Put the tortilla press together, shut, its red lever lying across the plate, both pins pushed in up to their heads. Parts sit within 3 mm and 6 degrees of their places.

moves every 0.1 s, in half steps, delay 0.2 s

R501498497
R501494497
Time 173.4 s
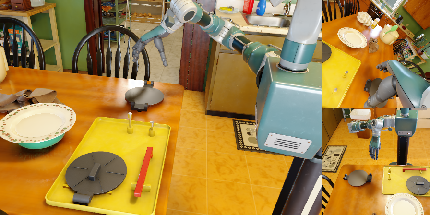C531 R498590485500600500404500529096t515488623i521606624m504606625r487607622l472604602e574572535

R501484497e503486501
R502470496e504472502
R502454496e504458502
R503446498e503452501
R502442499e500452500
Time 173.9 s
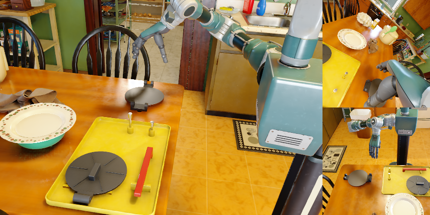C531 R498585485500600500404501528096t515488623i521606624m504606625r487607622l472604602e574567535

R501446497e500454500
R501454497e503456501
R502458496e504458502
R502458496e504458502
R501452497e503456501
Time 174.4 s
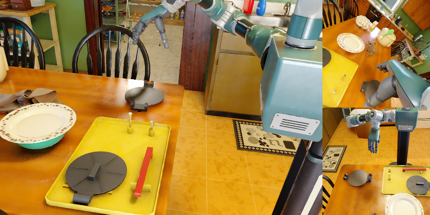C531 R498572485501600500404501529096t515488623i521606624m504606625r487607622l472604602e574555535

R501458497e503462501
R502464496e503468501
R502470496e503470501
R501478497e505474504
R501490497e507482503
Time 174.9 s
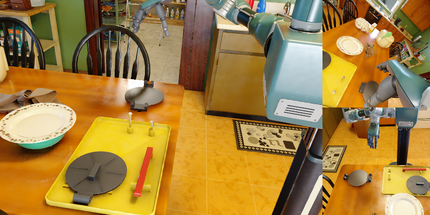C531 R498562485501600500404501529096t515488623i521606624m504606625r487607622l472604602e574544535

Re504498502
hold
hold
hold
B493501507
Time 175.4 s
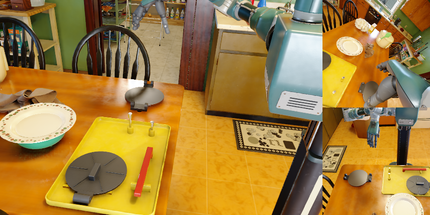C531 R498561485501600500404501529096t515488623i521606624m504606625r487607622l472604602e574543535

B479501521
B463502536
B455502543
B457502540
B469502528
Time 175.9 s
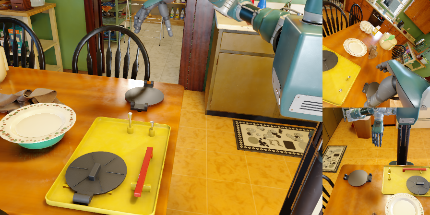C531 R504560472500600500402501520096t515488623i521606624m504606625r487607622l472604602e576542528

B486501512
hold
hold
hold
hold
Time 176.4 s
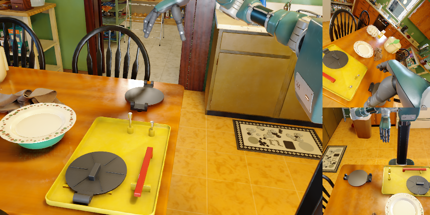C531 R508561465501600500401501515096t515488623i521606624m504606625r487607622l472604602e577543523

hold
hold
hold
hold
hold
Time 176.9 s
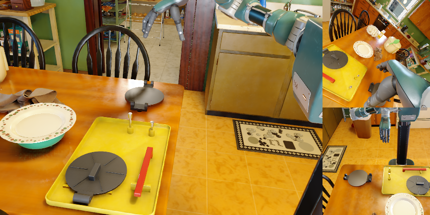C531 R508560464500600500401500515096t515488623i521606624m504606625r487607622l472604602e577543523

hold
Rm500498500
Ri498500500m500481499r500489501l500498501
Ri496500500m500456485r500458494l502476507
Ri495500500m502444462r502436467l506446496
Rm502458456r503448447l507439468
Ri498500500m502482468r502476456l504462454
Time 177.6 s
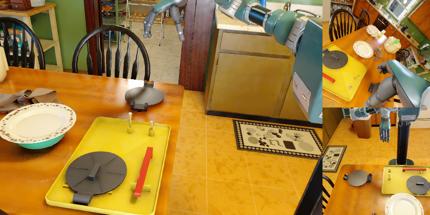C531 R508561464501600500401501515087t515488623i518605624m504573618r487578620l473590608e577543523

Rl502488463
Rm500499494l500500483
Rm500500496r500501495l501500495
R498500496r500501496
R490506491l500500499
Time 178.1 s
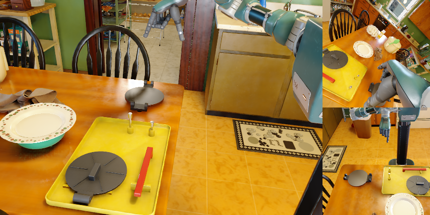C531 R508561464501600500401501515072t515488623i516605624m506544577r490539570l478539561e577543523

R472516481l500500499
R452528468e458520479
R433540455e439530463
R423556441498502501500e430542454
R416572429
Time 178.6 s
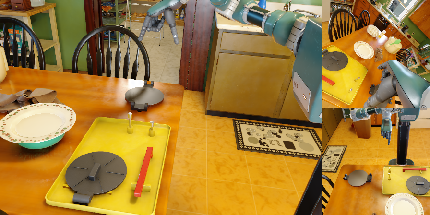C531 R501565460501600500401501515072t515488623i516605624m506544575r490540566l479539560e568546518

R415586419e425560432
R421598405e427576420
R430608397e434582411
R443610392e446582408
R458608392e458580407
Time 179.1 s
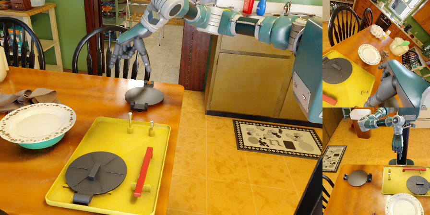C531 R479586440501600499401501516072t515488623i516606624m506544575r490540566l479539560e549562499

R471602397501498502500e471576410
R484588407e481566419
R492572421e489552433
R498552438e495540448
R501534461501498502500
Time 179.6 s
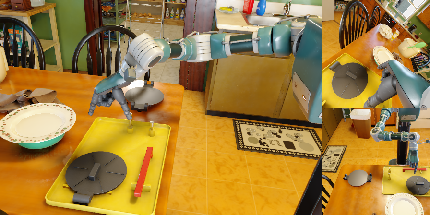C531 R470610417501600500401501515072t515488623i516606624m506544575r490540566l479539560e542577481

R503516481
hold
hold
hold
hold
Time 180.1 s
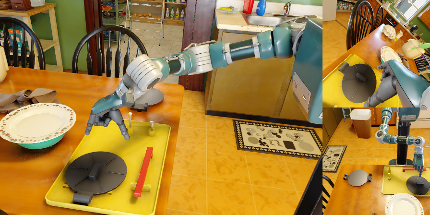C531 R470618408501600500401500514072t515488623i516606624m506544575r490540566l479539560e541582473

R503498497
hold
R503498497
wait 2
R498504496t500504501i500497501
R496512495t500509501i500491501
R494522496t500511501i500489501
R491528495t500513500i500488500
R489536494t500512500i500488500
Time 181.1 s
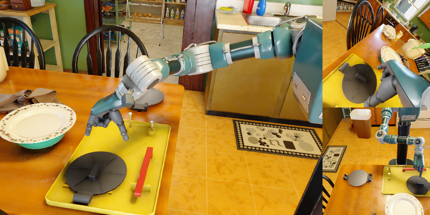C531 R469620408501600500401500514062t515494624i516599625m506544575r490540566l479539560e541583472

R484544494t500513500i500486500
R481550491499500503500t500514500i500487500
R479556492t500513500i500487500
R480554493t500510500i500490500
R482548493500502500500t500507500i500496500
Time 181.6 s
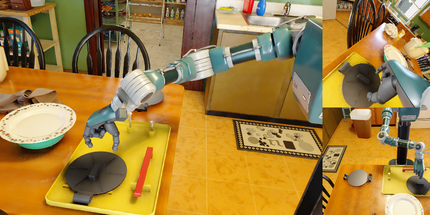C531 R466629407500600500401500514036t515512624i516581625m506544575r490540566l479539560e542586469

R486538493t500501500i500497500
R489532494t500502500i499498500
R491522495t500505499i500493499m500500499r500500499
R494516496t500501500i500499500
R499508498t500506499i500494499
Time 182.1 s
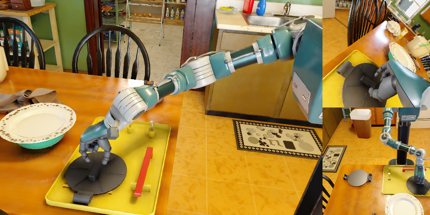C531 R461642405500600500401500515021t515522624i515571625m506544575r490540566l479539560e542591463

Rt500499501i500502501
Rt500499500m500500501
R501498497
Ri499501500
hold
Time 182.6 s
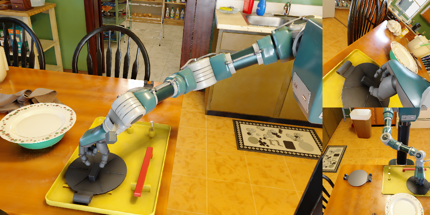C531 R460644405500600500401500515017t515524624i516569626m506544574r490540566l479539559e543591462

hold
R502506499t500501501i500499500
R502514499t500504500i500495499m500500499
R504524498t500501500i500499500m500500499e501502497
R501528497t500503500i500497500m501500500
R500524500501500502500t500504500i500496500m500500501
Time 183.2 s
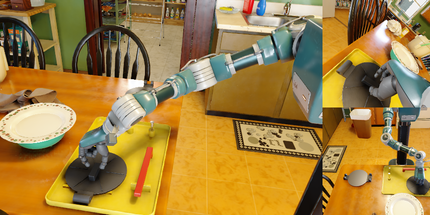C531 R460646405500600500401500515016t515525624i515568625m506544574r490540566l479539559e543592462

R502518499i500495500
R502510499t500505500i500495500
Rt500504500i501495500
Rt500504500i501495500
Rt499500500i500498500
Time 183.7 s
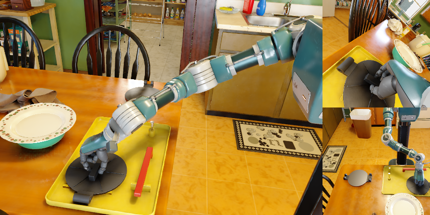C531 R460651405499600500401499515008t515530624i515563626m506543575r490540566l479539559e543593461

Rt501513496i502487495m500500498r500500499l500500499
Rt503526489i505474488m500500497r500500497l501500497
R504498498t505535483i507466482m500500497
R504494498t504534484m500500497r500500497l501501497
R502490499m500500497r500500497l501501497
R502486499m500500497
R502482499m500500497r500500497l500500498
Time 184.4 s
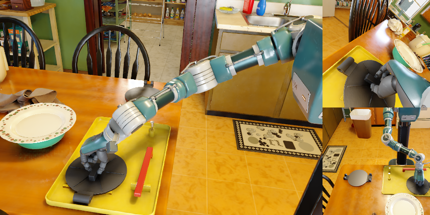C531 R460651405499600500401499515003t515534624i516560625m506544571r490540563l479539556e543593461

R503474501
R503466503m500500497r500501497l500500498
R503452507
R505436511m500500497r500501498l500501498
R505424517
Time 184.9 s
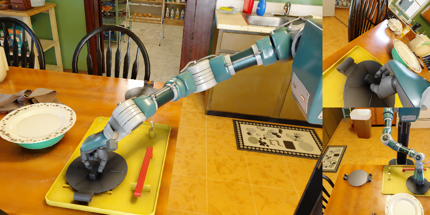C531 R460649406500600500401500515004t515533624i516560625m506544567r490540559l479540553e543592463

R507422521m500500497r500501499l500501499
R509428527
R510432533e498472536
R510442539m500501499r499501499l500501500e502476540
R512452545e507482543
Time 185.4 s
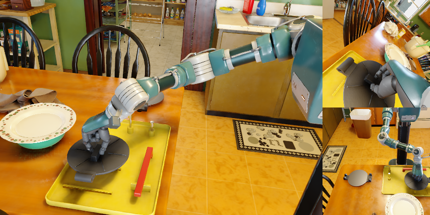C531 R462632412499600500401499515004t515533624i516560625m507544563r490542557l478541551e543587472

R514464553e513488547
R517472560e519492550
R519482570e527494558
R521488580e532492565
R524490592e538492569
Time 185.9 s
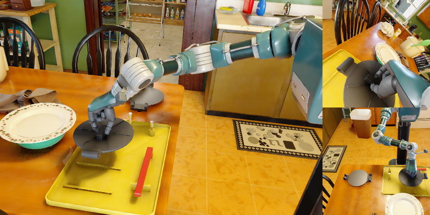C531 R464625424499600500401499515004t515533624i516560625m507545562r490542556l478542551e546584482

R526490602e546492572
R528488607e554488575
R528488612e559486573
R530488611e561486567
R528488612e562482563
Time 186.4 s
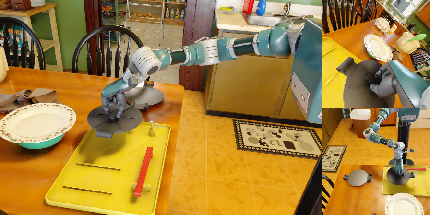C531 R470625449500600500401500515004t515533624i516560625m507545562r489542556l478542551e557583501

R529490609e562478558
R527490610e561476552
R528488612e561476546
R529488614e558476540
R530488611e557474537
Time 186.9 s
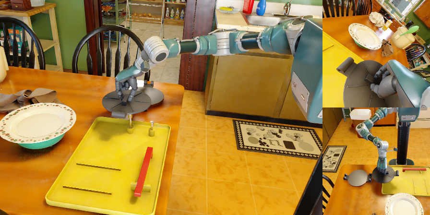C531 R477625478500600500401500515004t515533624i516560625m507545562r489542556l478542551e574579517

R529492609e552476530
R526496608e545480524
R527504604e541484520
R524512592e531490513
R522518582e523496508
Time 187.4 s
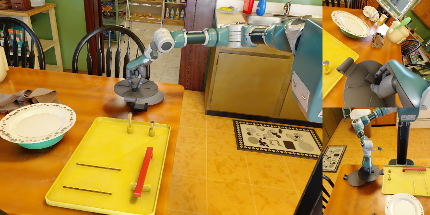C531 R484626508500600500401500515004t515533624i516560625m507545562r489542556l478542551e589573526

R518522568t505534483r500501500e515498505
R516522558e510502502
R514516544e504504500
R512514534e502504499
R508506523e497504499
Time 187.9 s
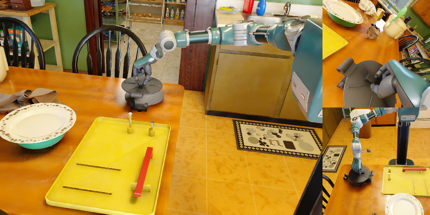C531 R489634530500600499401500515004t515533624i516560625m507545562r490543556l478542551e596572528

R506500515e497504499
R505494507e497502499
Re497498499
hold
hold
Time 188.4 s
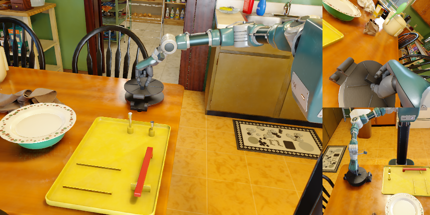C531 R491638535500600500401500515004t515534624i516560625m507545562r490543556l478542551e596573528

hold
hold
hold
hold
hold
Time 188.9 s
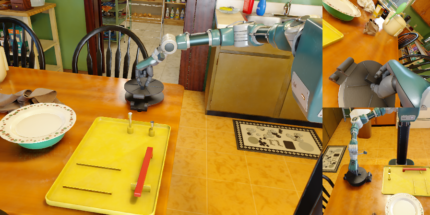C531 R491638535500600500401500515004t515534624i516560625m507545562r490543556l478542551e596573528

R502486495
hold
hold
R503486497
hold
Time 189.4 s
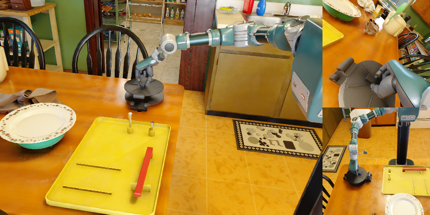C531 R491638535500600500401500515004t515534624i516560625m507545562r490543556l478542551e596573528

R503488497501500502500
R502492495501500506500
R502496495502500510500
R500498496503500512500
R501498497504500514500
R500500496502500514500
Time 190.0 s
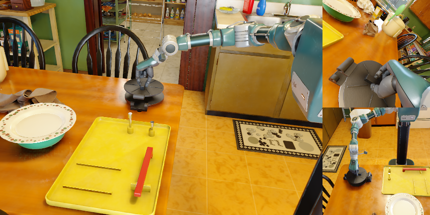C531 R491638535497600500401497515004t515534624i516560625m507545562r490543556l478542551e598573529

R502498495501500513500
R502498495501500508500
R503496497
R503498497
R503498497
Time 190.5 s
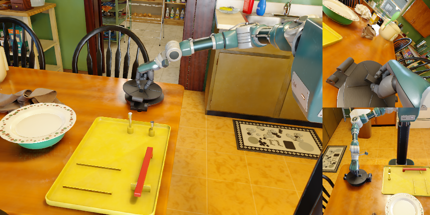C531 R490641535486599502402486514004t515533624i516560625m507545562r490543556l478542551e600574529

R507494495
R511490495
R515488494
R516490496
R513492495
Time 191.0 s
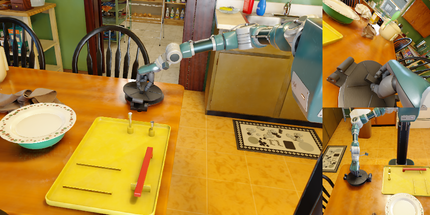C531 R490643534486599502402486514004t516533624i516560625m507545562r490543556l478542551e601575529

R513490495
R508490494499500498500
R503490497499500494500
R499492498499500492500
R498494496499500492500
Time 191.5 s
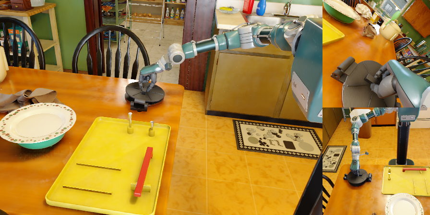C531 R493644534487599502402487514004t516533624i516560625m507545562r490543556l478542551e603574529

R498498496499500492500
R497498497499500492500
R497498499499500492500
R497500497499500494500
R498500496500500496500
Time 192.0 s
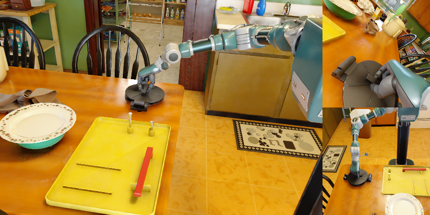C531 R492646534495600500401495515004t516533624i516560625m507545562r490543556l478542551e599575528

R499498498
R501498497
R503500497
hold
hold
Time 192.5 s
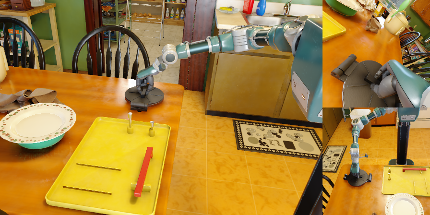C531 R492648534498600500401498514004t516534624i516560625m507545562r490543556l478542551e596577527

hold
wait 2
R503506497t502518494i503482493
R503504497t500499500i500499500
Ri500501500
Rt500499500i500501500
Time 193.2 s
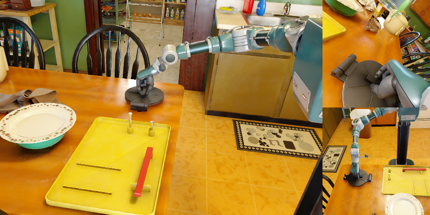C531 R492649534498600500401498515005t515533624i516560625m507545562r490543556l478542551e596577527

Rt501499500i500502500
Rt501498500i500502500
Rt500492500i499507500m500499504r500498503l501498502
Rt500494500i500503500m500499505l501498503
R501488497t500490501i500505500m500497505r501497504l501497504
R503474497t500492501m500499506r500499506l500499505
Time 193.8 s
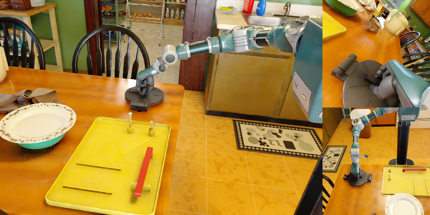C531 R492649534498600500401498515010t515530624i515565626m507545563r490543557l478542552e596577527

R502456495t500496501m500500504
R503446488i500502500m500501504
R502442475t500501500m500501503r500500502l501500502
R503446462r500500502
R504452442m500500502e505480507
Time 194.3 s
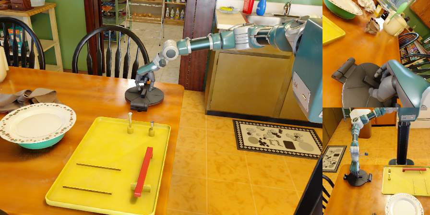C531 R492642533498600500401498515021t515521625i515570626m507543571r490540564l478539558e597575528

R507456425l500500501
R508462407t500501500
R507470395
R506482387499500498500
R507494384
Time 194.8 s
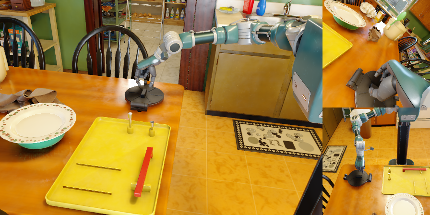C531 R493630518498600500401498515021t515522625i515571626m507543574r490540566l479539560e599570529

R509498383
R509498383
R510498385
R508500386499500498500e451526473
R507500384e445524469
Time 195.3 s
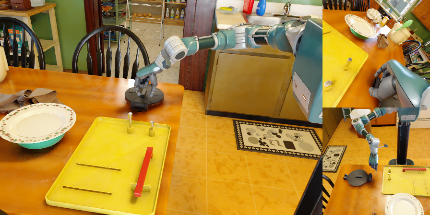C531 R494628489498600500401498515020t515523625i515571626m507543574r490540566l479539560e592576526

R507498384
R509498383
R510498385
R510498385499498498500
R508500386
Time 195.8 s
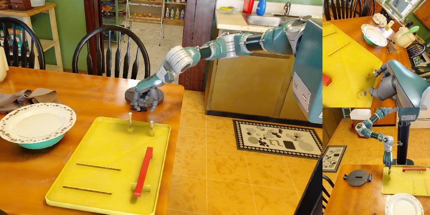C531 R496628459499600499401499515020t515523625i515571626m507543574r490540566l479539560e578584517

R508500386501500497500e435524430
R507502388e438520426
R507512395e449522426
R508524405
R508530421
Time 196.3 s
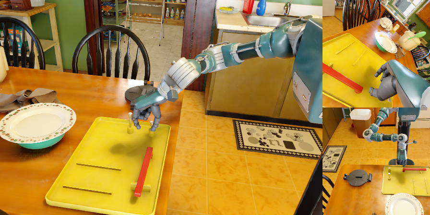C531 R497628430500600500401500515020t515523625i515571626m507543574r490540566l479539560e561591499

R506532439
R504528457
R503522471
R502512484
hold
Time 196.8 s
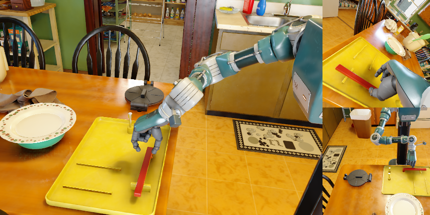C531 R499635412500600500401500515020t515523625i515571626m507543574r490540566l479539560e555597485

hold
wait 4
R500502500
hold
hold
hold
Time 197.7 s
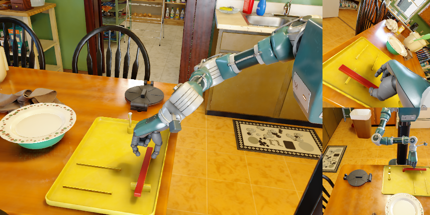C531 R498637410500600500401500515020t515523625i515571626m507543574r490540566l479539560e555599483

R502506499t500503499i500497499
R502516499t500508498i501492498m500500499r500500499l500500499
R502528499t500503500i500498500m499500500r501500500l501500500
R501536497t500507499i500494499m500500499r500500499l500500499e506508499
R503542497t501511497i501490497m500500497r500500497l501500497
R501540497t499500500i499500500m500500501r499500500l500500501
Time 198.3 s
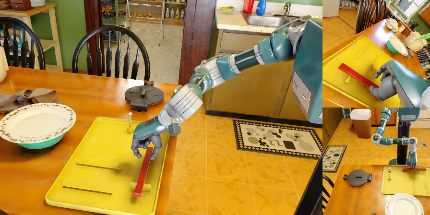C531 R498641410500600500401500515013t516528624i516567625m506543573r490540566l479539559e556600483

R501532497t500502500i500498500m500500501r500500499l500501500
R504526498t499494502i499508502m500500503r500500502l500500502
R502520499t501502500i501498500m500501500
Rt501505499i501495499m500500498r500500498l500500498
Rt501508498i501492498m500500497l501500497
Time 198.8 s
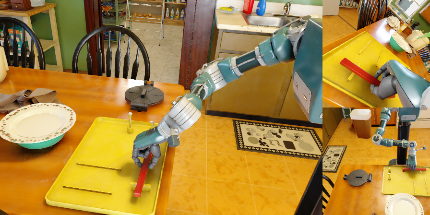C531 R499650410501600500401501515009t515530624i516565624m507543574r490540565l479539559e558603483

Rt500509498i500492498m500500497r500500497
Rt501509498i501491498m500500497r500500497l501501498
Rt501510497i501490497m500500497l500500498
Rt501512497i502488497m500500497r500500497l500500498
Rt501513496i502487496m500500497r500500497l500500498
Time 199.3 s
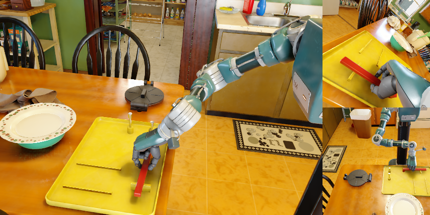C531 R499650410500600500401500515006t515532624i516563625m507544570r490540562l479540556e558603483

R501492497t501514496i502486496m500500497l500501498
R501484497t501515495i502485495m500500497r500501498l500501498
R500474500
R500466504t502516495m500501498r500501498l500501498
R501460508
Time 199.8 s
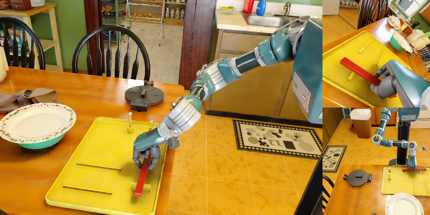C531 R499649410500600500401500515006t515532624i516562625m507544566r490540558l479540553e558603483

R501450513e490476517
R500436520m500501499r499502499e490470522
R500426526e492466527
R501430534e497470529
R501440539e501472534
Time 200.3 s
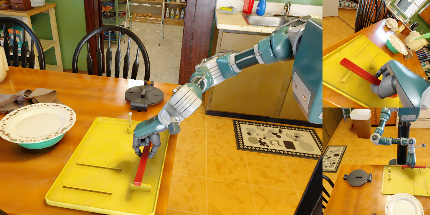C531 R498638413500600500401500515006t515533624i516562625m507545563r490542556l478541551e556598486

R501456548e510474539
R499466555e519476544
R499476564e529478553
R497486575e538480558
R498494588e550478566
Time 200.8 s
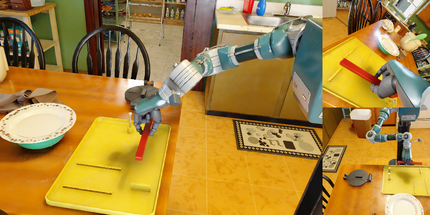C531 R498625426500600500401500515006t515533624i516562625m507545563r490543556l478541551e560590498

R497496601e558472571
R497496610
R497496614
R498496614
R497494614501500502500
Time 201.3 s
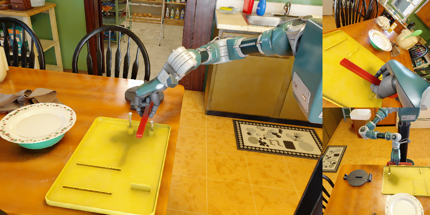C531 R497624452501600500401501515006t515533624i516562625m507545563r490543556l478541551e575584515

R496494613
R497496614e560462538
R497496614e553462532
R497494614e550468526
R498494612e544472521
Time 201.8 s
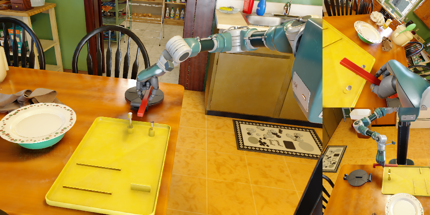C531 R496624479500600500401500515006t515533624i516562625m507545563r490543556l478541551e588577524

R498494614e535474516
R497496614e529480512
R497500614e521484508
R497506610
R497514606
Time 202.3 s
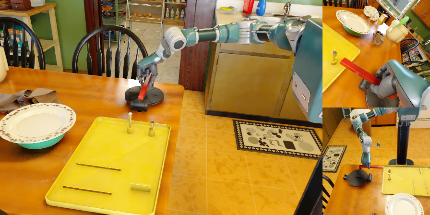C531 R495624510500600500401500515006t515533624i516562625m507545563r490543556l478541551e599570530

R497522595
R498526581
R500526565
R500524550
R500518537t501515495
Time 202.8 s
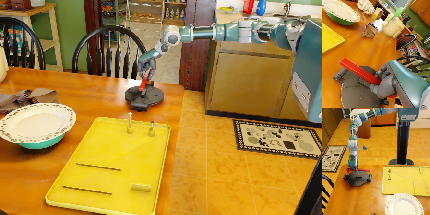C531 R494629536500600499401501515006t515533624i516562625m507545563r490543556l478541551e600570530

R499512524
R502504514
hold
hold
R503496497
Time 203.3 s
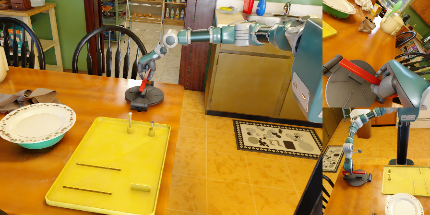C531 R493635546500600499401500515006t515533624i516562625m507545563r490543556l478541551e597572529

hold
hold
hold
hold
hold
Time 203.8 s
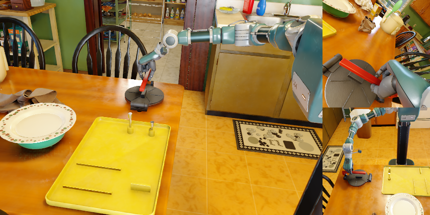C531 R493635546500600500401500515006t515533624i516562625m507545563r490543556l478541551e597572529

R501492497
hold
R502492495
hold
R503494497
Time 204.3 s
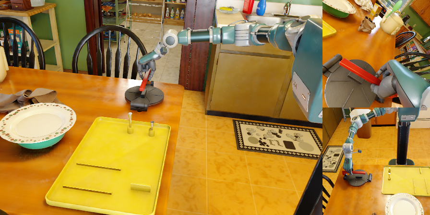C531 R493635546500600500401500515006t515533624i516562625m507545563r490543556l478541551e597572529

hold
R504496498501498502500
R507500497501496513500
R514506496503494523500
R518510497504494529500
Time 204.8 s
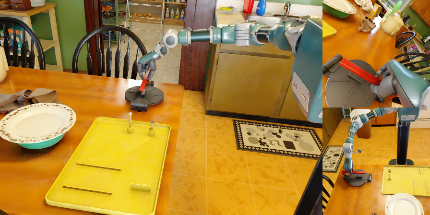C531 R493635546500600500401500514006t515533624i516562625m507545563r490543556l478541551e598572529

R516512497503492532500
R516512497502492530500
R516512497503494527500
R510512498502496519500
R506512498501500508500
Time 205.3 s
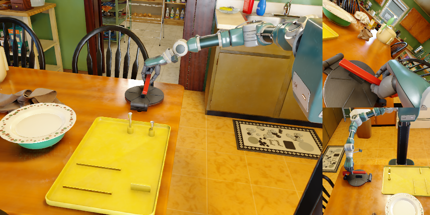C531 R496639546476597501403476507006t515533624i516562625m507545563r490543556l478541551e608572530

R500508496500506500500
R501500493500512500500e493486503
R503496492500514500500
R503494492500514500500
R502498488500514500500e497508499
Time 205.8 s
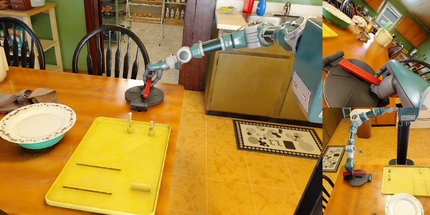C531 R497642547469595503406469511007t515532624i516562625m507545563r490543556l478541551e609571531

R501498491499514498500e499508498
R498498494499510492500e488502498
R495496498497506482500
R493496499495502478500
R493496499492500477500
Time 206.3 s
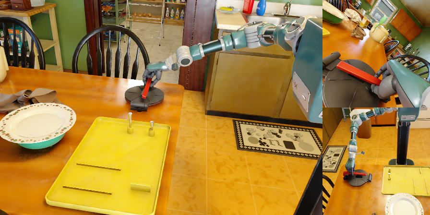C531 R496643546472596506406471520006t513532624i516562625m507545563r490543556l478541551e609573530

R496498500491498480500
R494498501491496480500
R494500501490494482500t504515496i502485495
R494500501489492485500
R497502499493494490500
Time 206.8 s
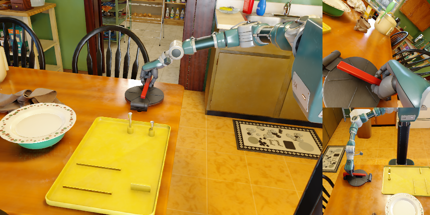C531 R495644547493600498402493521006t514533624i516562625m507545563r490543556l478541551e599573529

R501500497
R504502498500498500500
R504502498
hold
hold
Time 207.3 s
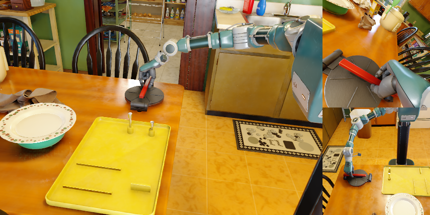C531 R494646547499600494401500517007t515532624i515562625m507545563r490543556l478541551e596575528

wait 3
R501502493t501508498i501492498
R501502491t500499500i500499500
Ri500501500
R501502493500498500500t501498500i500501500
Rt501498500i500502500
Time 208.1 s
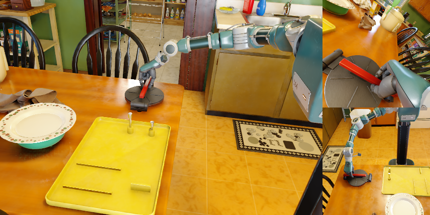C531 R494646547498600494401499517008t514531624i515563625m507545563r490543556l478541551e596575527

Rt500497500i500503500
Rt500497500i500504500
R501494497t500497500i500502500m500499505r500499502l501498502
R501486497t500496500i500502500m500499506r500498506l501498505
R503472497i500502500m500500506r500499504l501498505
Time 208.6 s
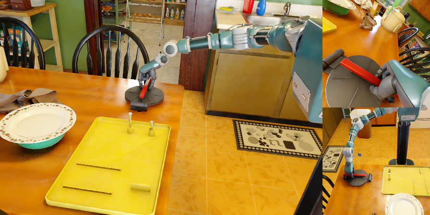C531 R494646546498600494401499516013t515528624i515567625m507545563r490543556l478541551e596575527

R503458492503500501500m499501504r500499503
R501450487504498500500t500502500i500498500m499499506r500499506l500500504
R500452474509496501500t501506499i501495499m500499504r500499505
R498460460513492501500t501502500i500499500m500499503l500500503
R498472440520488502500t500504499i500497499
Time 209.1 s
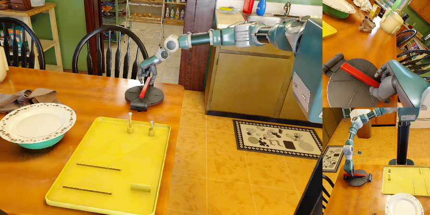C531 R494638545498600496401499515016t515525624i515569625m506544572r490540564l479539558e598571529

R496480424526486504500t500508498i500493498m500500498r500501498l501500498e502488504
R494482409530484505500t500501500i499500500m500500501r501500500l501500500
R493482403533482506500t500503500i500497500m500500499r500500499l500500499
R492484399535480505500t500494502i500504502m500500502r500500501l500500501
R493484401535480505500t500495501i500502501
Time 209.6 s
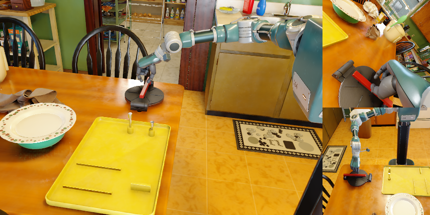C531 R492632530495599514400494505005t515533623i516563624m506543573r490541565l479539558e600569530

R492484399535480505500r500500501
R495484400535482505500
R495484400535482505500
R495484400535480505500e451520477
R493486401535480505500
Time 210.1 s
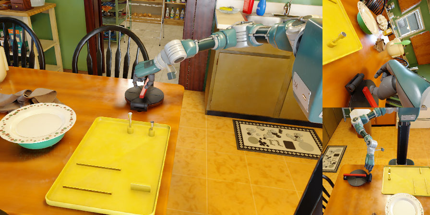C531 R489627503485588545402492483013t515527625i515567626m506543574r490540566l479539559e591575526

R493484403535480505500
R496486404535482505500
R495486406533482506500
R494492415528484505500
R494500429523486503500
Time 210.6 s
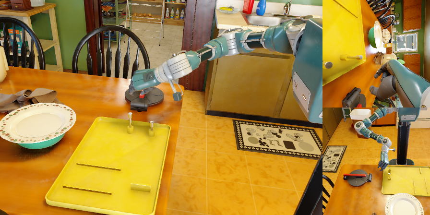C531 R487623479472570565407495464014t515527625i515567626m506543574r490540566l479539559e576582517

R492514445518490501500
R490526456512494502500e470514469
R491528469507498501500e479514476
R493524479
R500516489
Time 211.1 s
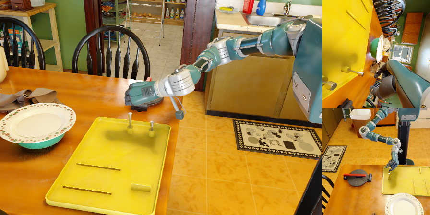C531 R484625465464558573411500455014t515527625i515567626m506543574r490540566l479539559e569586509

R500504496
hold
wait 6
R502500499
hold
hold
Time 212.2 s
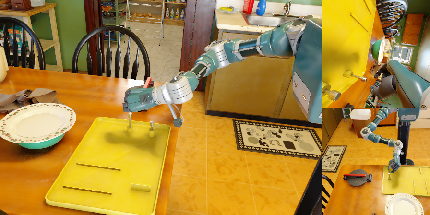C531 R483628463463557573411500455014t515527625i515567626m506543574r490540566l479539559e567588507

hold
R500506500
R497512503
R496520506
R496526506
R498530505
R498530501t500504500i500497500
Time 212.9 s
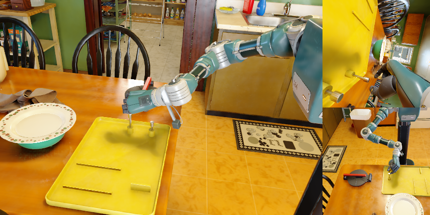C531 R482631464464557573411500455014t515527625i515567626m506543574r490540566l479539559e567589507

R499524498t500507500i500495500
R501516497i500495500
Rt500505500i500494500
R504502498t500505500i501494500
Rt500501499i500498499
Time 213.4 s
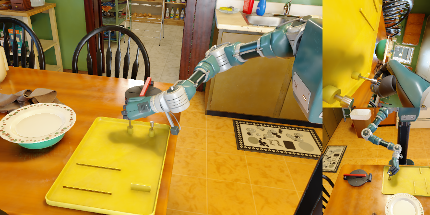C531 R482637465463557573411500455005t515533625i515562626m506543574r490540566l479539559e568592506

Rt501505498i501495498m500500499r500500499
Rt501508497i501492497m500500497r500500497l501500497
hold
R501496497t501509497i501491497m500500497r500500497
R501488497t501514495i502486495m500500497r500500497l500500497
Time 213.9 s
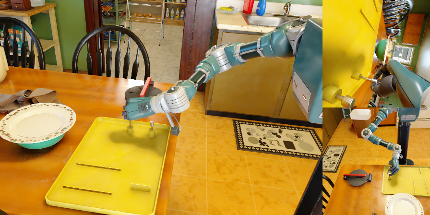C531 R482638465463557573411500455003t515534624i516560625m506544573r490540564l479539558e569592506

R501476497t502515495i503485495m500500497
R501462497m500500497r500500497e495480509
R502456499m500500497r500500497l501501498
R505462502496504502500m500500497l501501498
R509472507491508504500
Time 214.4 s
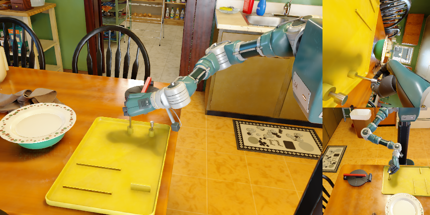C531 R482632465463557573411500455002t516535624i517560625m507544568r490540560l479539554e568590507

R514484512486514508500m500500497r500501498l500501499
R520494517482520510500
R524502520477526512500
R525502522475528513500m500501498r499501499l500501499
R525502524475528513500
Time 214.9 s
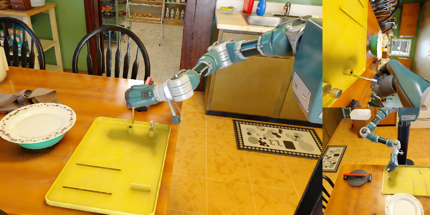C531 R485628468468564570406491466002t516535624i517559625m507544564r490541557l479541552e570589509

R527502523473528514500
R528504525473528514500r500502499e525506513
R528504525473528514500
R525502524475528513500
R525502524475528513500
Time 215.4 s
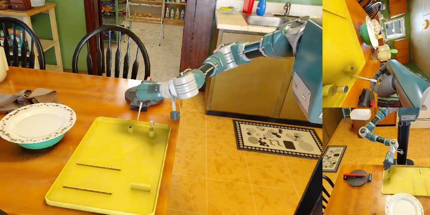C531 R492629474476576560404474495003t516535624i517559625m507545563r490543556l478542551e577592512

R527502523475528513500
R528504525473528514500
R529504527472528512500
R528504525472528512500
R528502525475528513500
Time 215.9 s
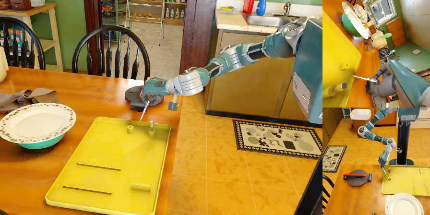C531 R500631481480588544411465529003t516535624i517559625m507545563r490543556l478542551e586594516

R527504523475528513500
R528504525475528513500e530492515
R529504527473528514500
R529504527473528514500
R530504524473528514500
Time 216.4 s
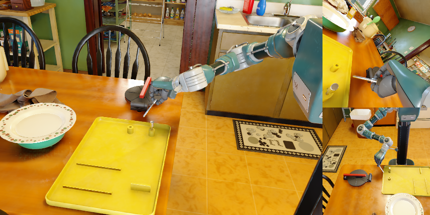C531 R506633487479593529424465555003t516535624i517559625m507545563r490543556l478542551e593594518

R530504524474528511500
R527506523474528511500
R525508524475528513500
R525510522473528514500
R524510520473528514500
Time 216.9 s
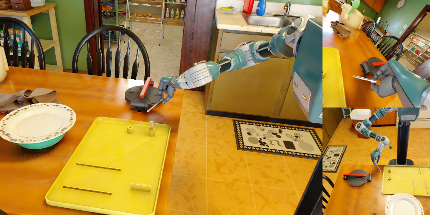C531 R513635494472595511448475582003t515535624i517559625m507545563r490543556l478542551e604592522

R523512518473528514500
R520516517475528513500e526484511
R518518516475528513500t503514496e524486510
R515520515473528514500
R514522513472528512500
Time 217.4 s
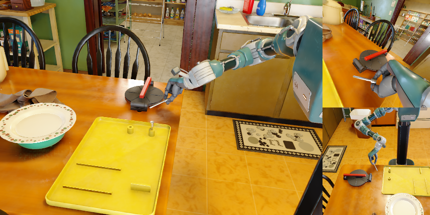C531 R518638498462593498470490595003t515535624i517559625m507545563r490543556l478542551e610590524

R512524512472528512500
R511524511473526514500
R511526511473526514500
R508528509475528513500
R508528508475528513500
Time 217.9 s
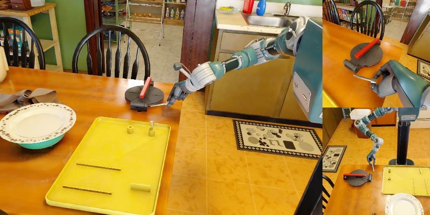C531 R520645502448584486496514599003t516535624i517560625m507545563r490543556l478542551e617589525

R507526506477526512500
R507520506481520510500
R506514504485514506500
R503508501493508503500
R502502499
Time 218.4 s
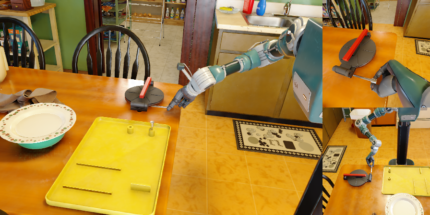C531 R521651504438576482514534593003t516535624i517560625m507545563r490543556l478542551e620591523

R501498497
hold
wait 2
R499498498
R495498498
R492498497
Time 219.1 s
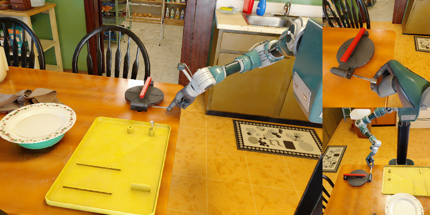C531 R521651504437576482515534593003t516535624i517560625m507545563r490543556l478542551e621591523

R490498498
R490496498
R491496499
R493498499
R495498498
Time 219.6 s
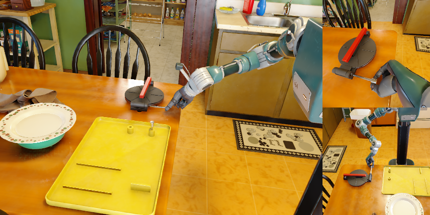C531 R519651504437576482514534593003t516535624i517560625m507545563r490543556l478542551e619593522

R497498497e495494504
R497498499
R497498499
R497498499
R497498499
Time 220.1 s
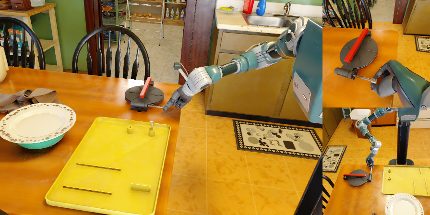C531 R517651504437576482515534593003t517535624i517560625m507545563r490543556l478542551e617593523

R496498500
R495498498
R493498499
R491498499
R489498500
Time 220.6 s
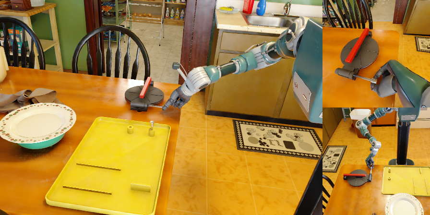C531 R516651504437576482515534593003t516535624i517560625m507545563r490543556l478542551e616594522

R489498500
R491498499
R493498499
hold
hold
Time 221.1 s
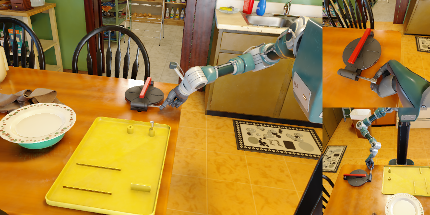C531 R513651505437576482515534593003t516535624i517560625m507545563r490543556l478542551e614596521

hold
R495498498
R487498499
R478498500
R473498503
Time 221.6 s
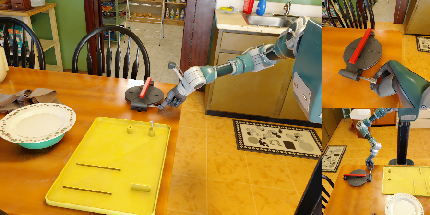C531 R512651505437576482515534593003t517535624i517560625m507545563r490543556l478542551e614596521

R468498503
R468498503
R474498500
R480498500
R485498500
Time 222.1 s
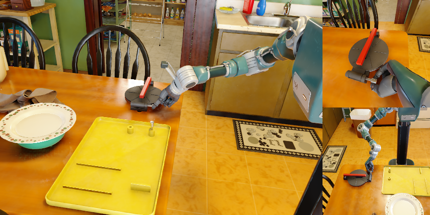C531 R504651506437576482515534593003t517535624i517560625m507545563r490543556l478542551e609599518

R486496502
R487496501
R489498500
R493498499
hold
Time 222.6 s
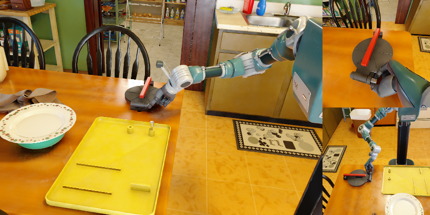C531 R500651506437576482515534593003t516535624i517560625m507545563r490543556l478542551e605601516

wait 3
R496498500t501507498i500492497
Rt501500500i500499500
R495498498t500499500i500501500
Rt501499500i501502500
Rt501498500i501503500
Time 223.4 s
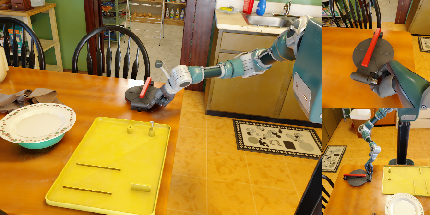C531 R500651507437576482515534593005t515533624i516560625m507545563r490543556l478542551e604601516

Rt501498500i501503500
Rt500493500i500509501m500499504r500498504l500500502
R497496499501498502500t499497500i499506501m500499505l500499503
R506490498504494500500t499494500i499511501m500497505r500499503
R516482497509490496500i499510500m500500506r500499506l501498505
R527476491518482492500l500499503
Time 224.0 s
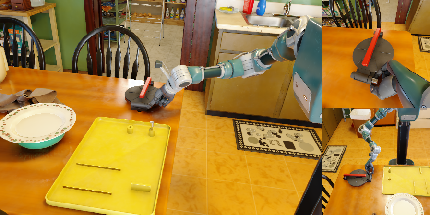C531 R499651506437576482514534593012t515528624i515565625m507544566r490541559l478541553e604601516

R531470485524476490500t500501500i500497500m499501506r500499506l500499505e509468522
R524472479526474489500t501506499i501493499m499500503r500500502
R514476477525474487500t500502500i500499500m500500502r500500501
R506482473527472486500i500497500l501500501
R502482473527472486500t500503500i500496500l501500500
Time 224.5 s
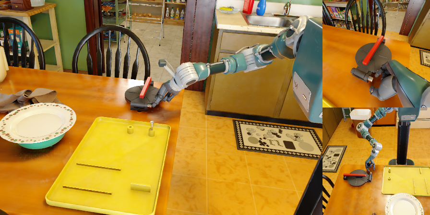C531 R505645504445582485501518598015t515526624i515570625m506543573r490540566l478539559e606596520

R498484470527472486500t500499500i500499500
R498484470528474488500t500501500i500499500
R497486468526474489500t500498500
R499486468525474487500
R497486468527472486500
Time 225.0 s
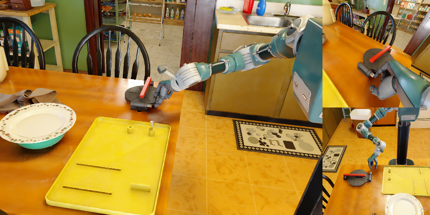C531 R506641497460591495475494597013t515528624i515568625m507543574r490540566l479539559e601595519

R498486470528472488500
R500486470528472488500
R499486468525474487500
R499486468525474487500
R497486468527472486500e478492499
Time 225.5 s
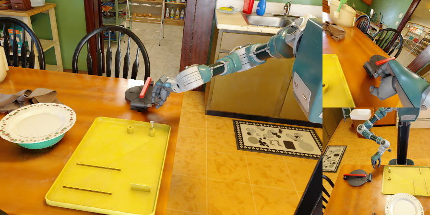C531 R505638490470595509451477584013t515527624i515567625m507543574r490540566l479539559e595596518

R500486470528472488500e478490500
R500486470526472489500
R499488468525472487500
R499488468527474486500
R500486470528474488500
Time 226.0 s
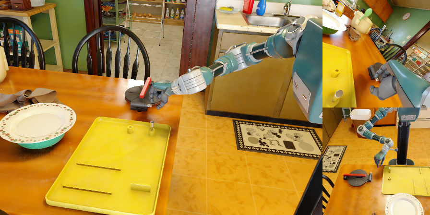C531 R505634483477594525429466562013t515527624i515567625m507543574r490540566l479539559e590594517

R500486470528472488500
R500488470525472487500
R499488468525472487500
R502488469528474488500
R502488469528474488500
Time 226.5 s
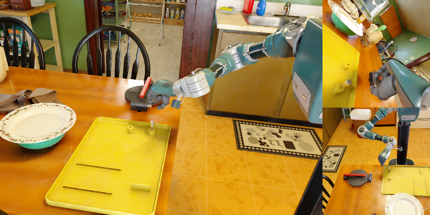C531 R505631476480589542413464534013t515527624i515567625m507543574r490540566l479539559e584593515

R502488469525472487500e481486497
R500488470525472487500e480484498
R501490471527472486500
R503494471527474486500
R501496471526474489500
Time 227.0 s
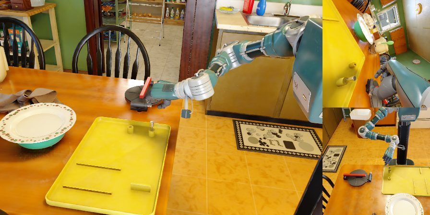C531 R504628469477579557405470503013t515527624i515567625m507543574r490540566l479539559e579591513

R501502471526472489500
R501508476527472486500
R501514478527472486500
R500520478525474487500
R500524480523474488500
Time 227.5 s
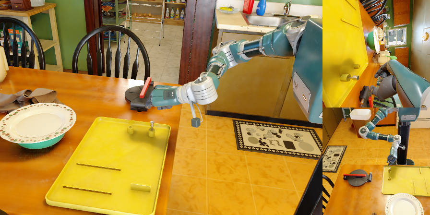C531 R504628464471568567404483477013t515527624i515567625m507543574r490540566l479539559e576590512

R502522484520478491500e491490499
R502516488515484494500e493492499
R499508494507492497500
hold
hold
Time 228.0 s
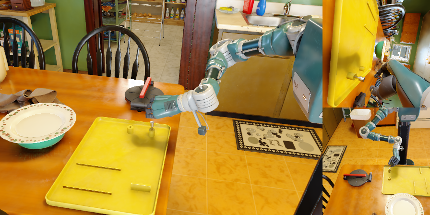C531 R503633460463557573411499455013t515527624i515567625m507543574r490540566l479539559e573589511

R504500498
hold
hold
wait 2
R500504500
R499512503
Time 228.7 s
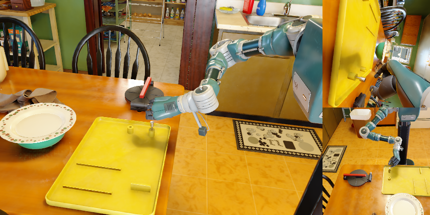C531 R504633460462557573411499455013t515527624i515567625m507543574r490540566l479539559e573589511

R500522504502500499500
R500530504
R501534502
R500534500t500502500i500498500
R502526499t500504500i500496500
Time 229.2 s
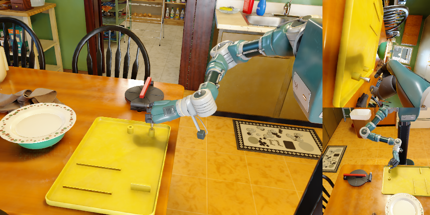C531 R503638461463557573411500455013t515527624i515567625m507543574r490540566l479539559e574590511

R501518497i500496500
Rt500504500i500495500
R501502497t500503500i500495500
Rt499503500i500495500
Rt499503500i500495500
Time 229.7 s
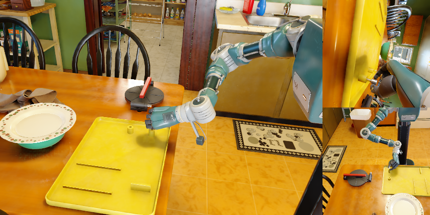C531 R503644461463557573411499455006t515532624i516562626m507543574r490540566l479539559e575593510

Rt500503499i500497499
Rt501507498i501493497m500500497r500500497l500500498
hold
Rt501509498i501492498m500500497r500500497l501500497
Rm500500497r500500497
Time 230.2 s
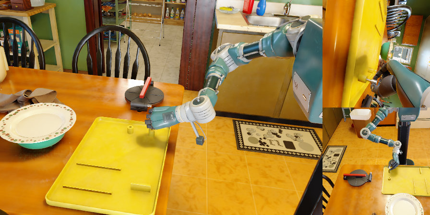C531 R503644461463557573411499455004t515533624i516559625m507544572r490540564l479539558e575593510

Rm500500497l501500498
Rm500500497r500500497l500500498
Rt501509497i502490497m500500497r500500497l500500498
R502490499t501514496i502486495m500500497l500500498
R502478499t502516495i503484494m500500497r500501498l500501498
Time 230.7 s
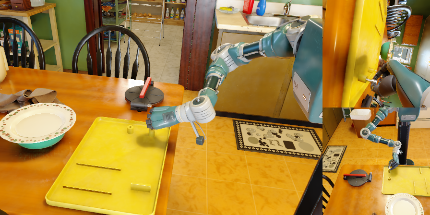C531 R503644461463557573411499455004t515533624i516560626m507544568r490540560l479539555e575593510

R502466499m500500497l500501498
R501458497i503484494r499501498e495480509
R503460503498502501500m500501498r499501498l500501499e497478512
R504468509494506502500
R505480522492510506500
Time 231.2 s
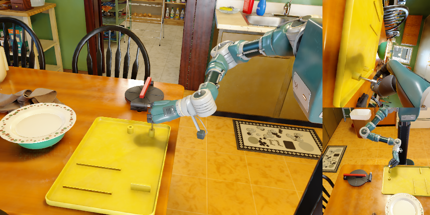C531 R503637461462557573411499455003t516534624i516559626m507544564r490541557l479540552e575590511

R507488532486514508500r500502499l500501499
R510496544481520510500
R512498554476524510500
R510500559475526513500
R511498561475528513500
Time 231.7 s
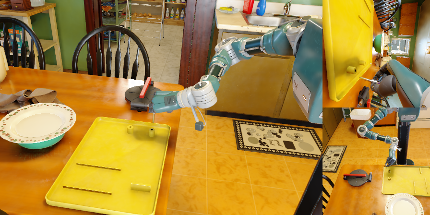C531 R505633470468564570406489467003t516534624i516559626m507545563r490543556l478542551e579588516

R512498560475528513500e540478527
R513498562475526513500
R511498563475526513500
R513500562475526513500
R512498560475528513500
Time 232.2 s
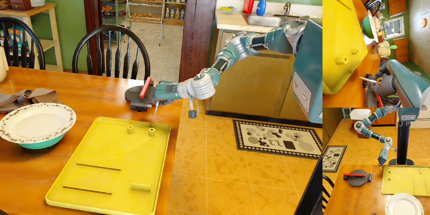C531 R508634488476577559404472498003t516534624i516559626m507545563r490543556l478542551e592582524

R512498560475528513500
R513498562474526511500
R514498564474526511500
R514498564475526513500
R513498562475526513500
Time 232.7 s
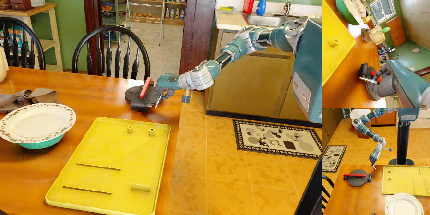C531 R511634502480586546410465525003t516534624i516559626m507545563r490543556l478542551e601578528

R515500561475528513500
R513498562475528513500
R513498562473526514500
R513498562473526514500
R515500561475526513500
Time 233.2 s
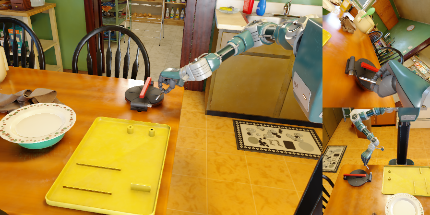C531 R514635520478593529425465556003t516534624i516559626m507545563r490543556l478542551e612569531

R515500561475526513500
R515498561475528513500
R513498562474528511500
R514502559474526511500t502516494
R514504557475526513500
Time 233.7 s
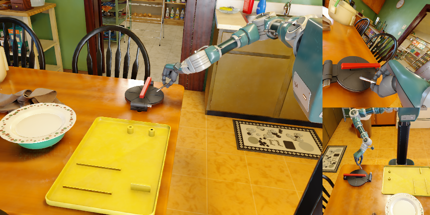C531 R518635535473595512445474580003t516534624i516559626m507545563r490543556l478542551e618563533

R513508551475526513500
R511510547475526513500
R509514542475526513500
R507516536473528514500
R505518533473528514500
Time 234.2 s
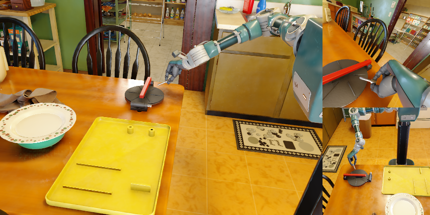C531 R520638549463593498468489594003t516534624i516559626m507545563r490543556l478542551e620559533

R504520531475526513500
R505522526474526511500
R506524524474526511500
R505526522475526513500
R503528523475528513500
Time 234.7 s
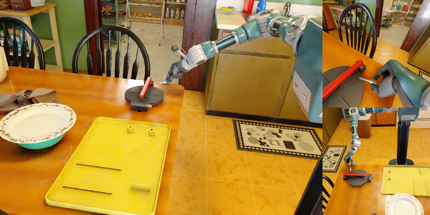C531 R520643556452587488490508599003t516534624i516559626m507545563r490543556l478542551e620561533

R502526521475526513500e487510499
R503524518477524512500
R502518514482520510500
R504514509487514505500
R502506506493508503500
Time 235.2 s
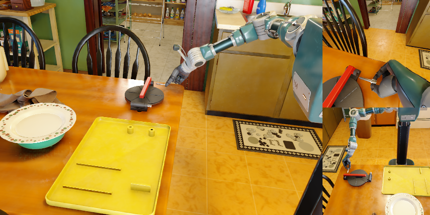C531 R520650562439577482510530595003t516534624i516559626m507545563r490543556l478542551e618563533

hold
hold
hold
Rt503516495
hold
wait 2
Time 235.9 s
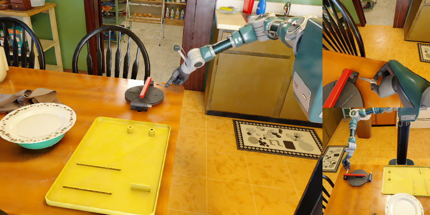C531 R520651563437575482514534593003t516534624i516559626m507545563r490543556l478542551e617564532

hold
hold
R499496498
R496494500
R494494501
R493494499
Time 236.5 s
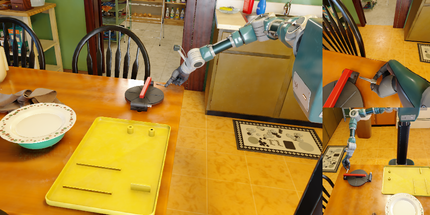C531 R520651563437575482514534593003t517534624i516559626m507545563r490543556l478542551e617565532

R496494500
R496496500
R496496500
hold
R497498499500500500500
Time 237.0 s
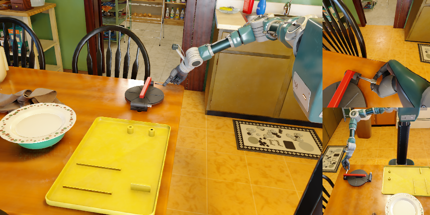C531 R518650563437575482514534593003t517534624i516559626m507545563r490543556l478542551e616565532

R497498499
R497498499
R497498497
R497498497
R495496498
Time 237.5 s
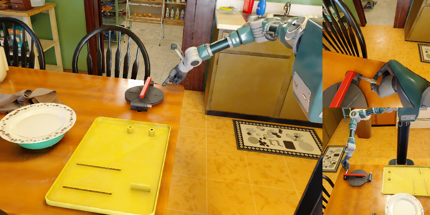C531 R517650564437575482514534593003t517534624i516559626m507545563r490543556l478542551e615566532

R493496499
R490498498
R491498499
R491498499
R491498499
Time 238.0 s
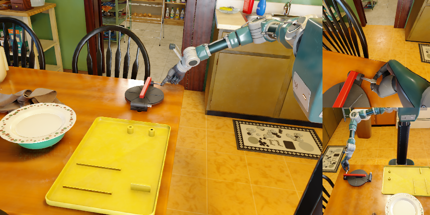C531 R514650564437575482514535593003t517534624i516559626m507545563r490543556l478542551e613568532

R493498499
hold
R499498498
R501498497
hold
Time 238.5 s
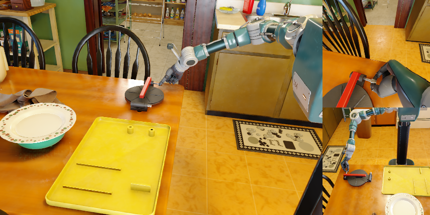C531 R513650564437575482514535593003t517534624i516559626m507545563r490543556l478542551e612569532

R499496498
R493496499
R485496500
R481496502
R481496502
R485496500
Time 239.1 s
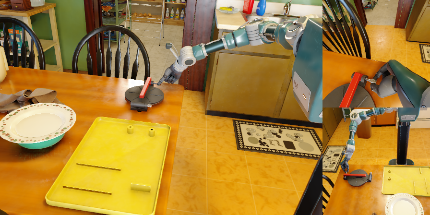C531 R510650565437575482514534593003t517534624i516559626m507545563r490543556l478542551e610570531

R485498500
R487498499
R489498500
hold
hold
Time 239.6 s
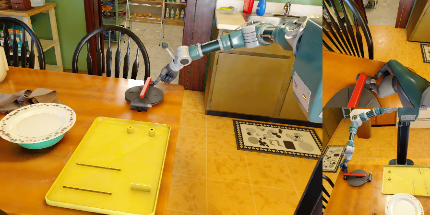C531 R506650566437575482514534593003t517534624i516559626m507545563r490543556l478542551e607572530

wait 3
R498498496t501509497i501491497
R497498497t500501500i500499500
Rt500499500i500501500
Rt501499500i500502500
Rt501498500i500502500
Rt501497500i500502500
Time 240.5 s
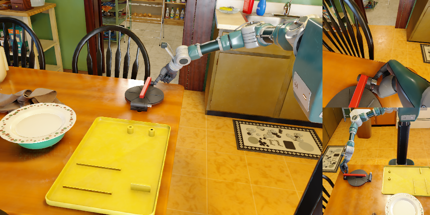C531 R505650566437575482514534593005t515533624i516560626m507545563r490543556l478542551e606573530

Rt500492500i500508500m500500502r500499502l500499501
R506496498t499498500i499504500m500501504
R512490497t499495500i499507500m500500505r500498506l501498505
R521482493i499503500m499500506r500499504l501499504
R531474487r500497504l501498504
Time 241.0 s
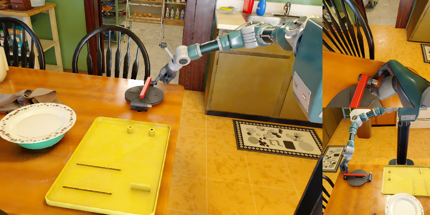C531 R505650566437575482514534593015t516527624i516567626m507545565r490542557l478541552e606573530

R539466479r500498503l501498503
R533464464t500494500i500505500m500500502r500499503l501499503
R526464450t500494500m500500502r500500502
R519460433r500500502
R518454420m500500502r500500502l500500501
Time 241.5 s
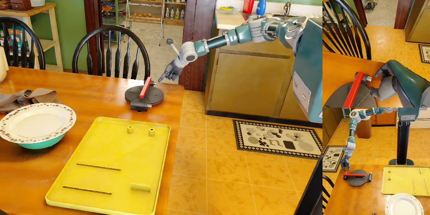C531 R513642560437575482514534593022t515522624i515573626m506545571r490539564l479538558e616564533

R519450407r500501501
R519448401m500499501r500501501
R519448401m500499501l500501501
R517452408
R516458419
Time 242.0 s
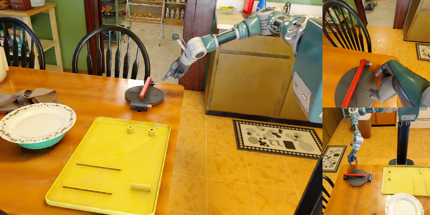C531 R517632541437575482514534593027t515518624i515575626m506544573r490540566l479538559e621558533

R514466435
R510476452
R506482467
R503490481
hold
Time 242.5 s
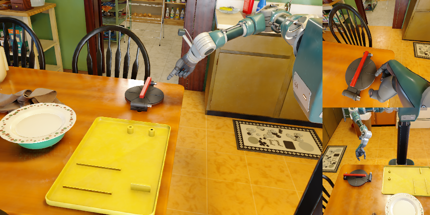C531 R521622522437575482514534593026t515518624i515575626m506544574r490540566l479539560e622556533

hold
hold
hold
hold
hold
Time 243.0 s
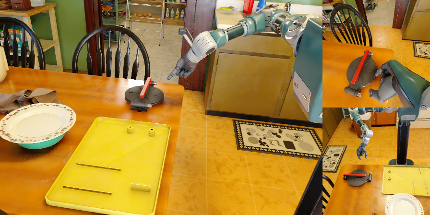C531 R521621521437575482514535593026t515518624i515575626m506544574r490540566l479539560e622556533

hold
hold
hold
hold
hold
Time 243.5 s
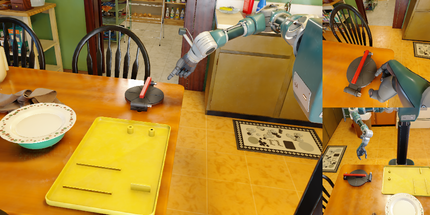C531 R521621521437575482514535593026t515518624i515575626m506544574r490540566l479539560e622556533

done
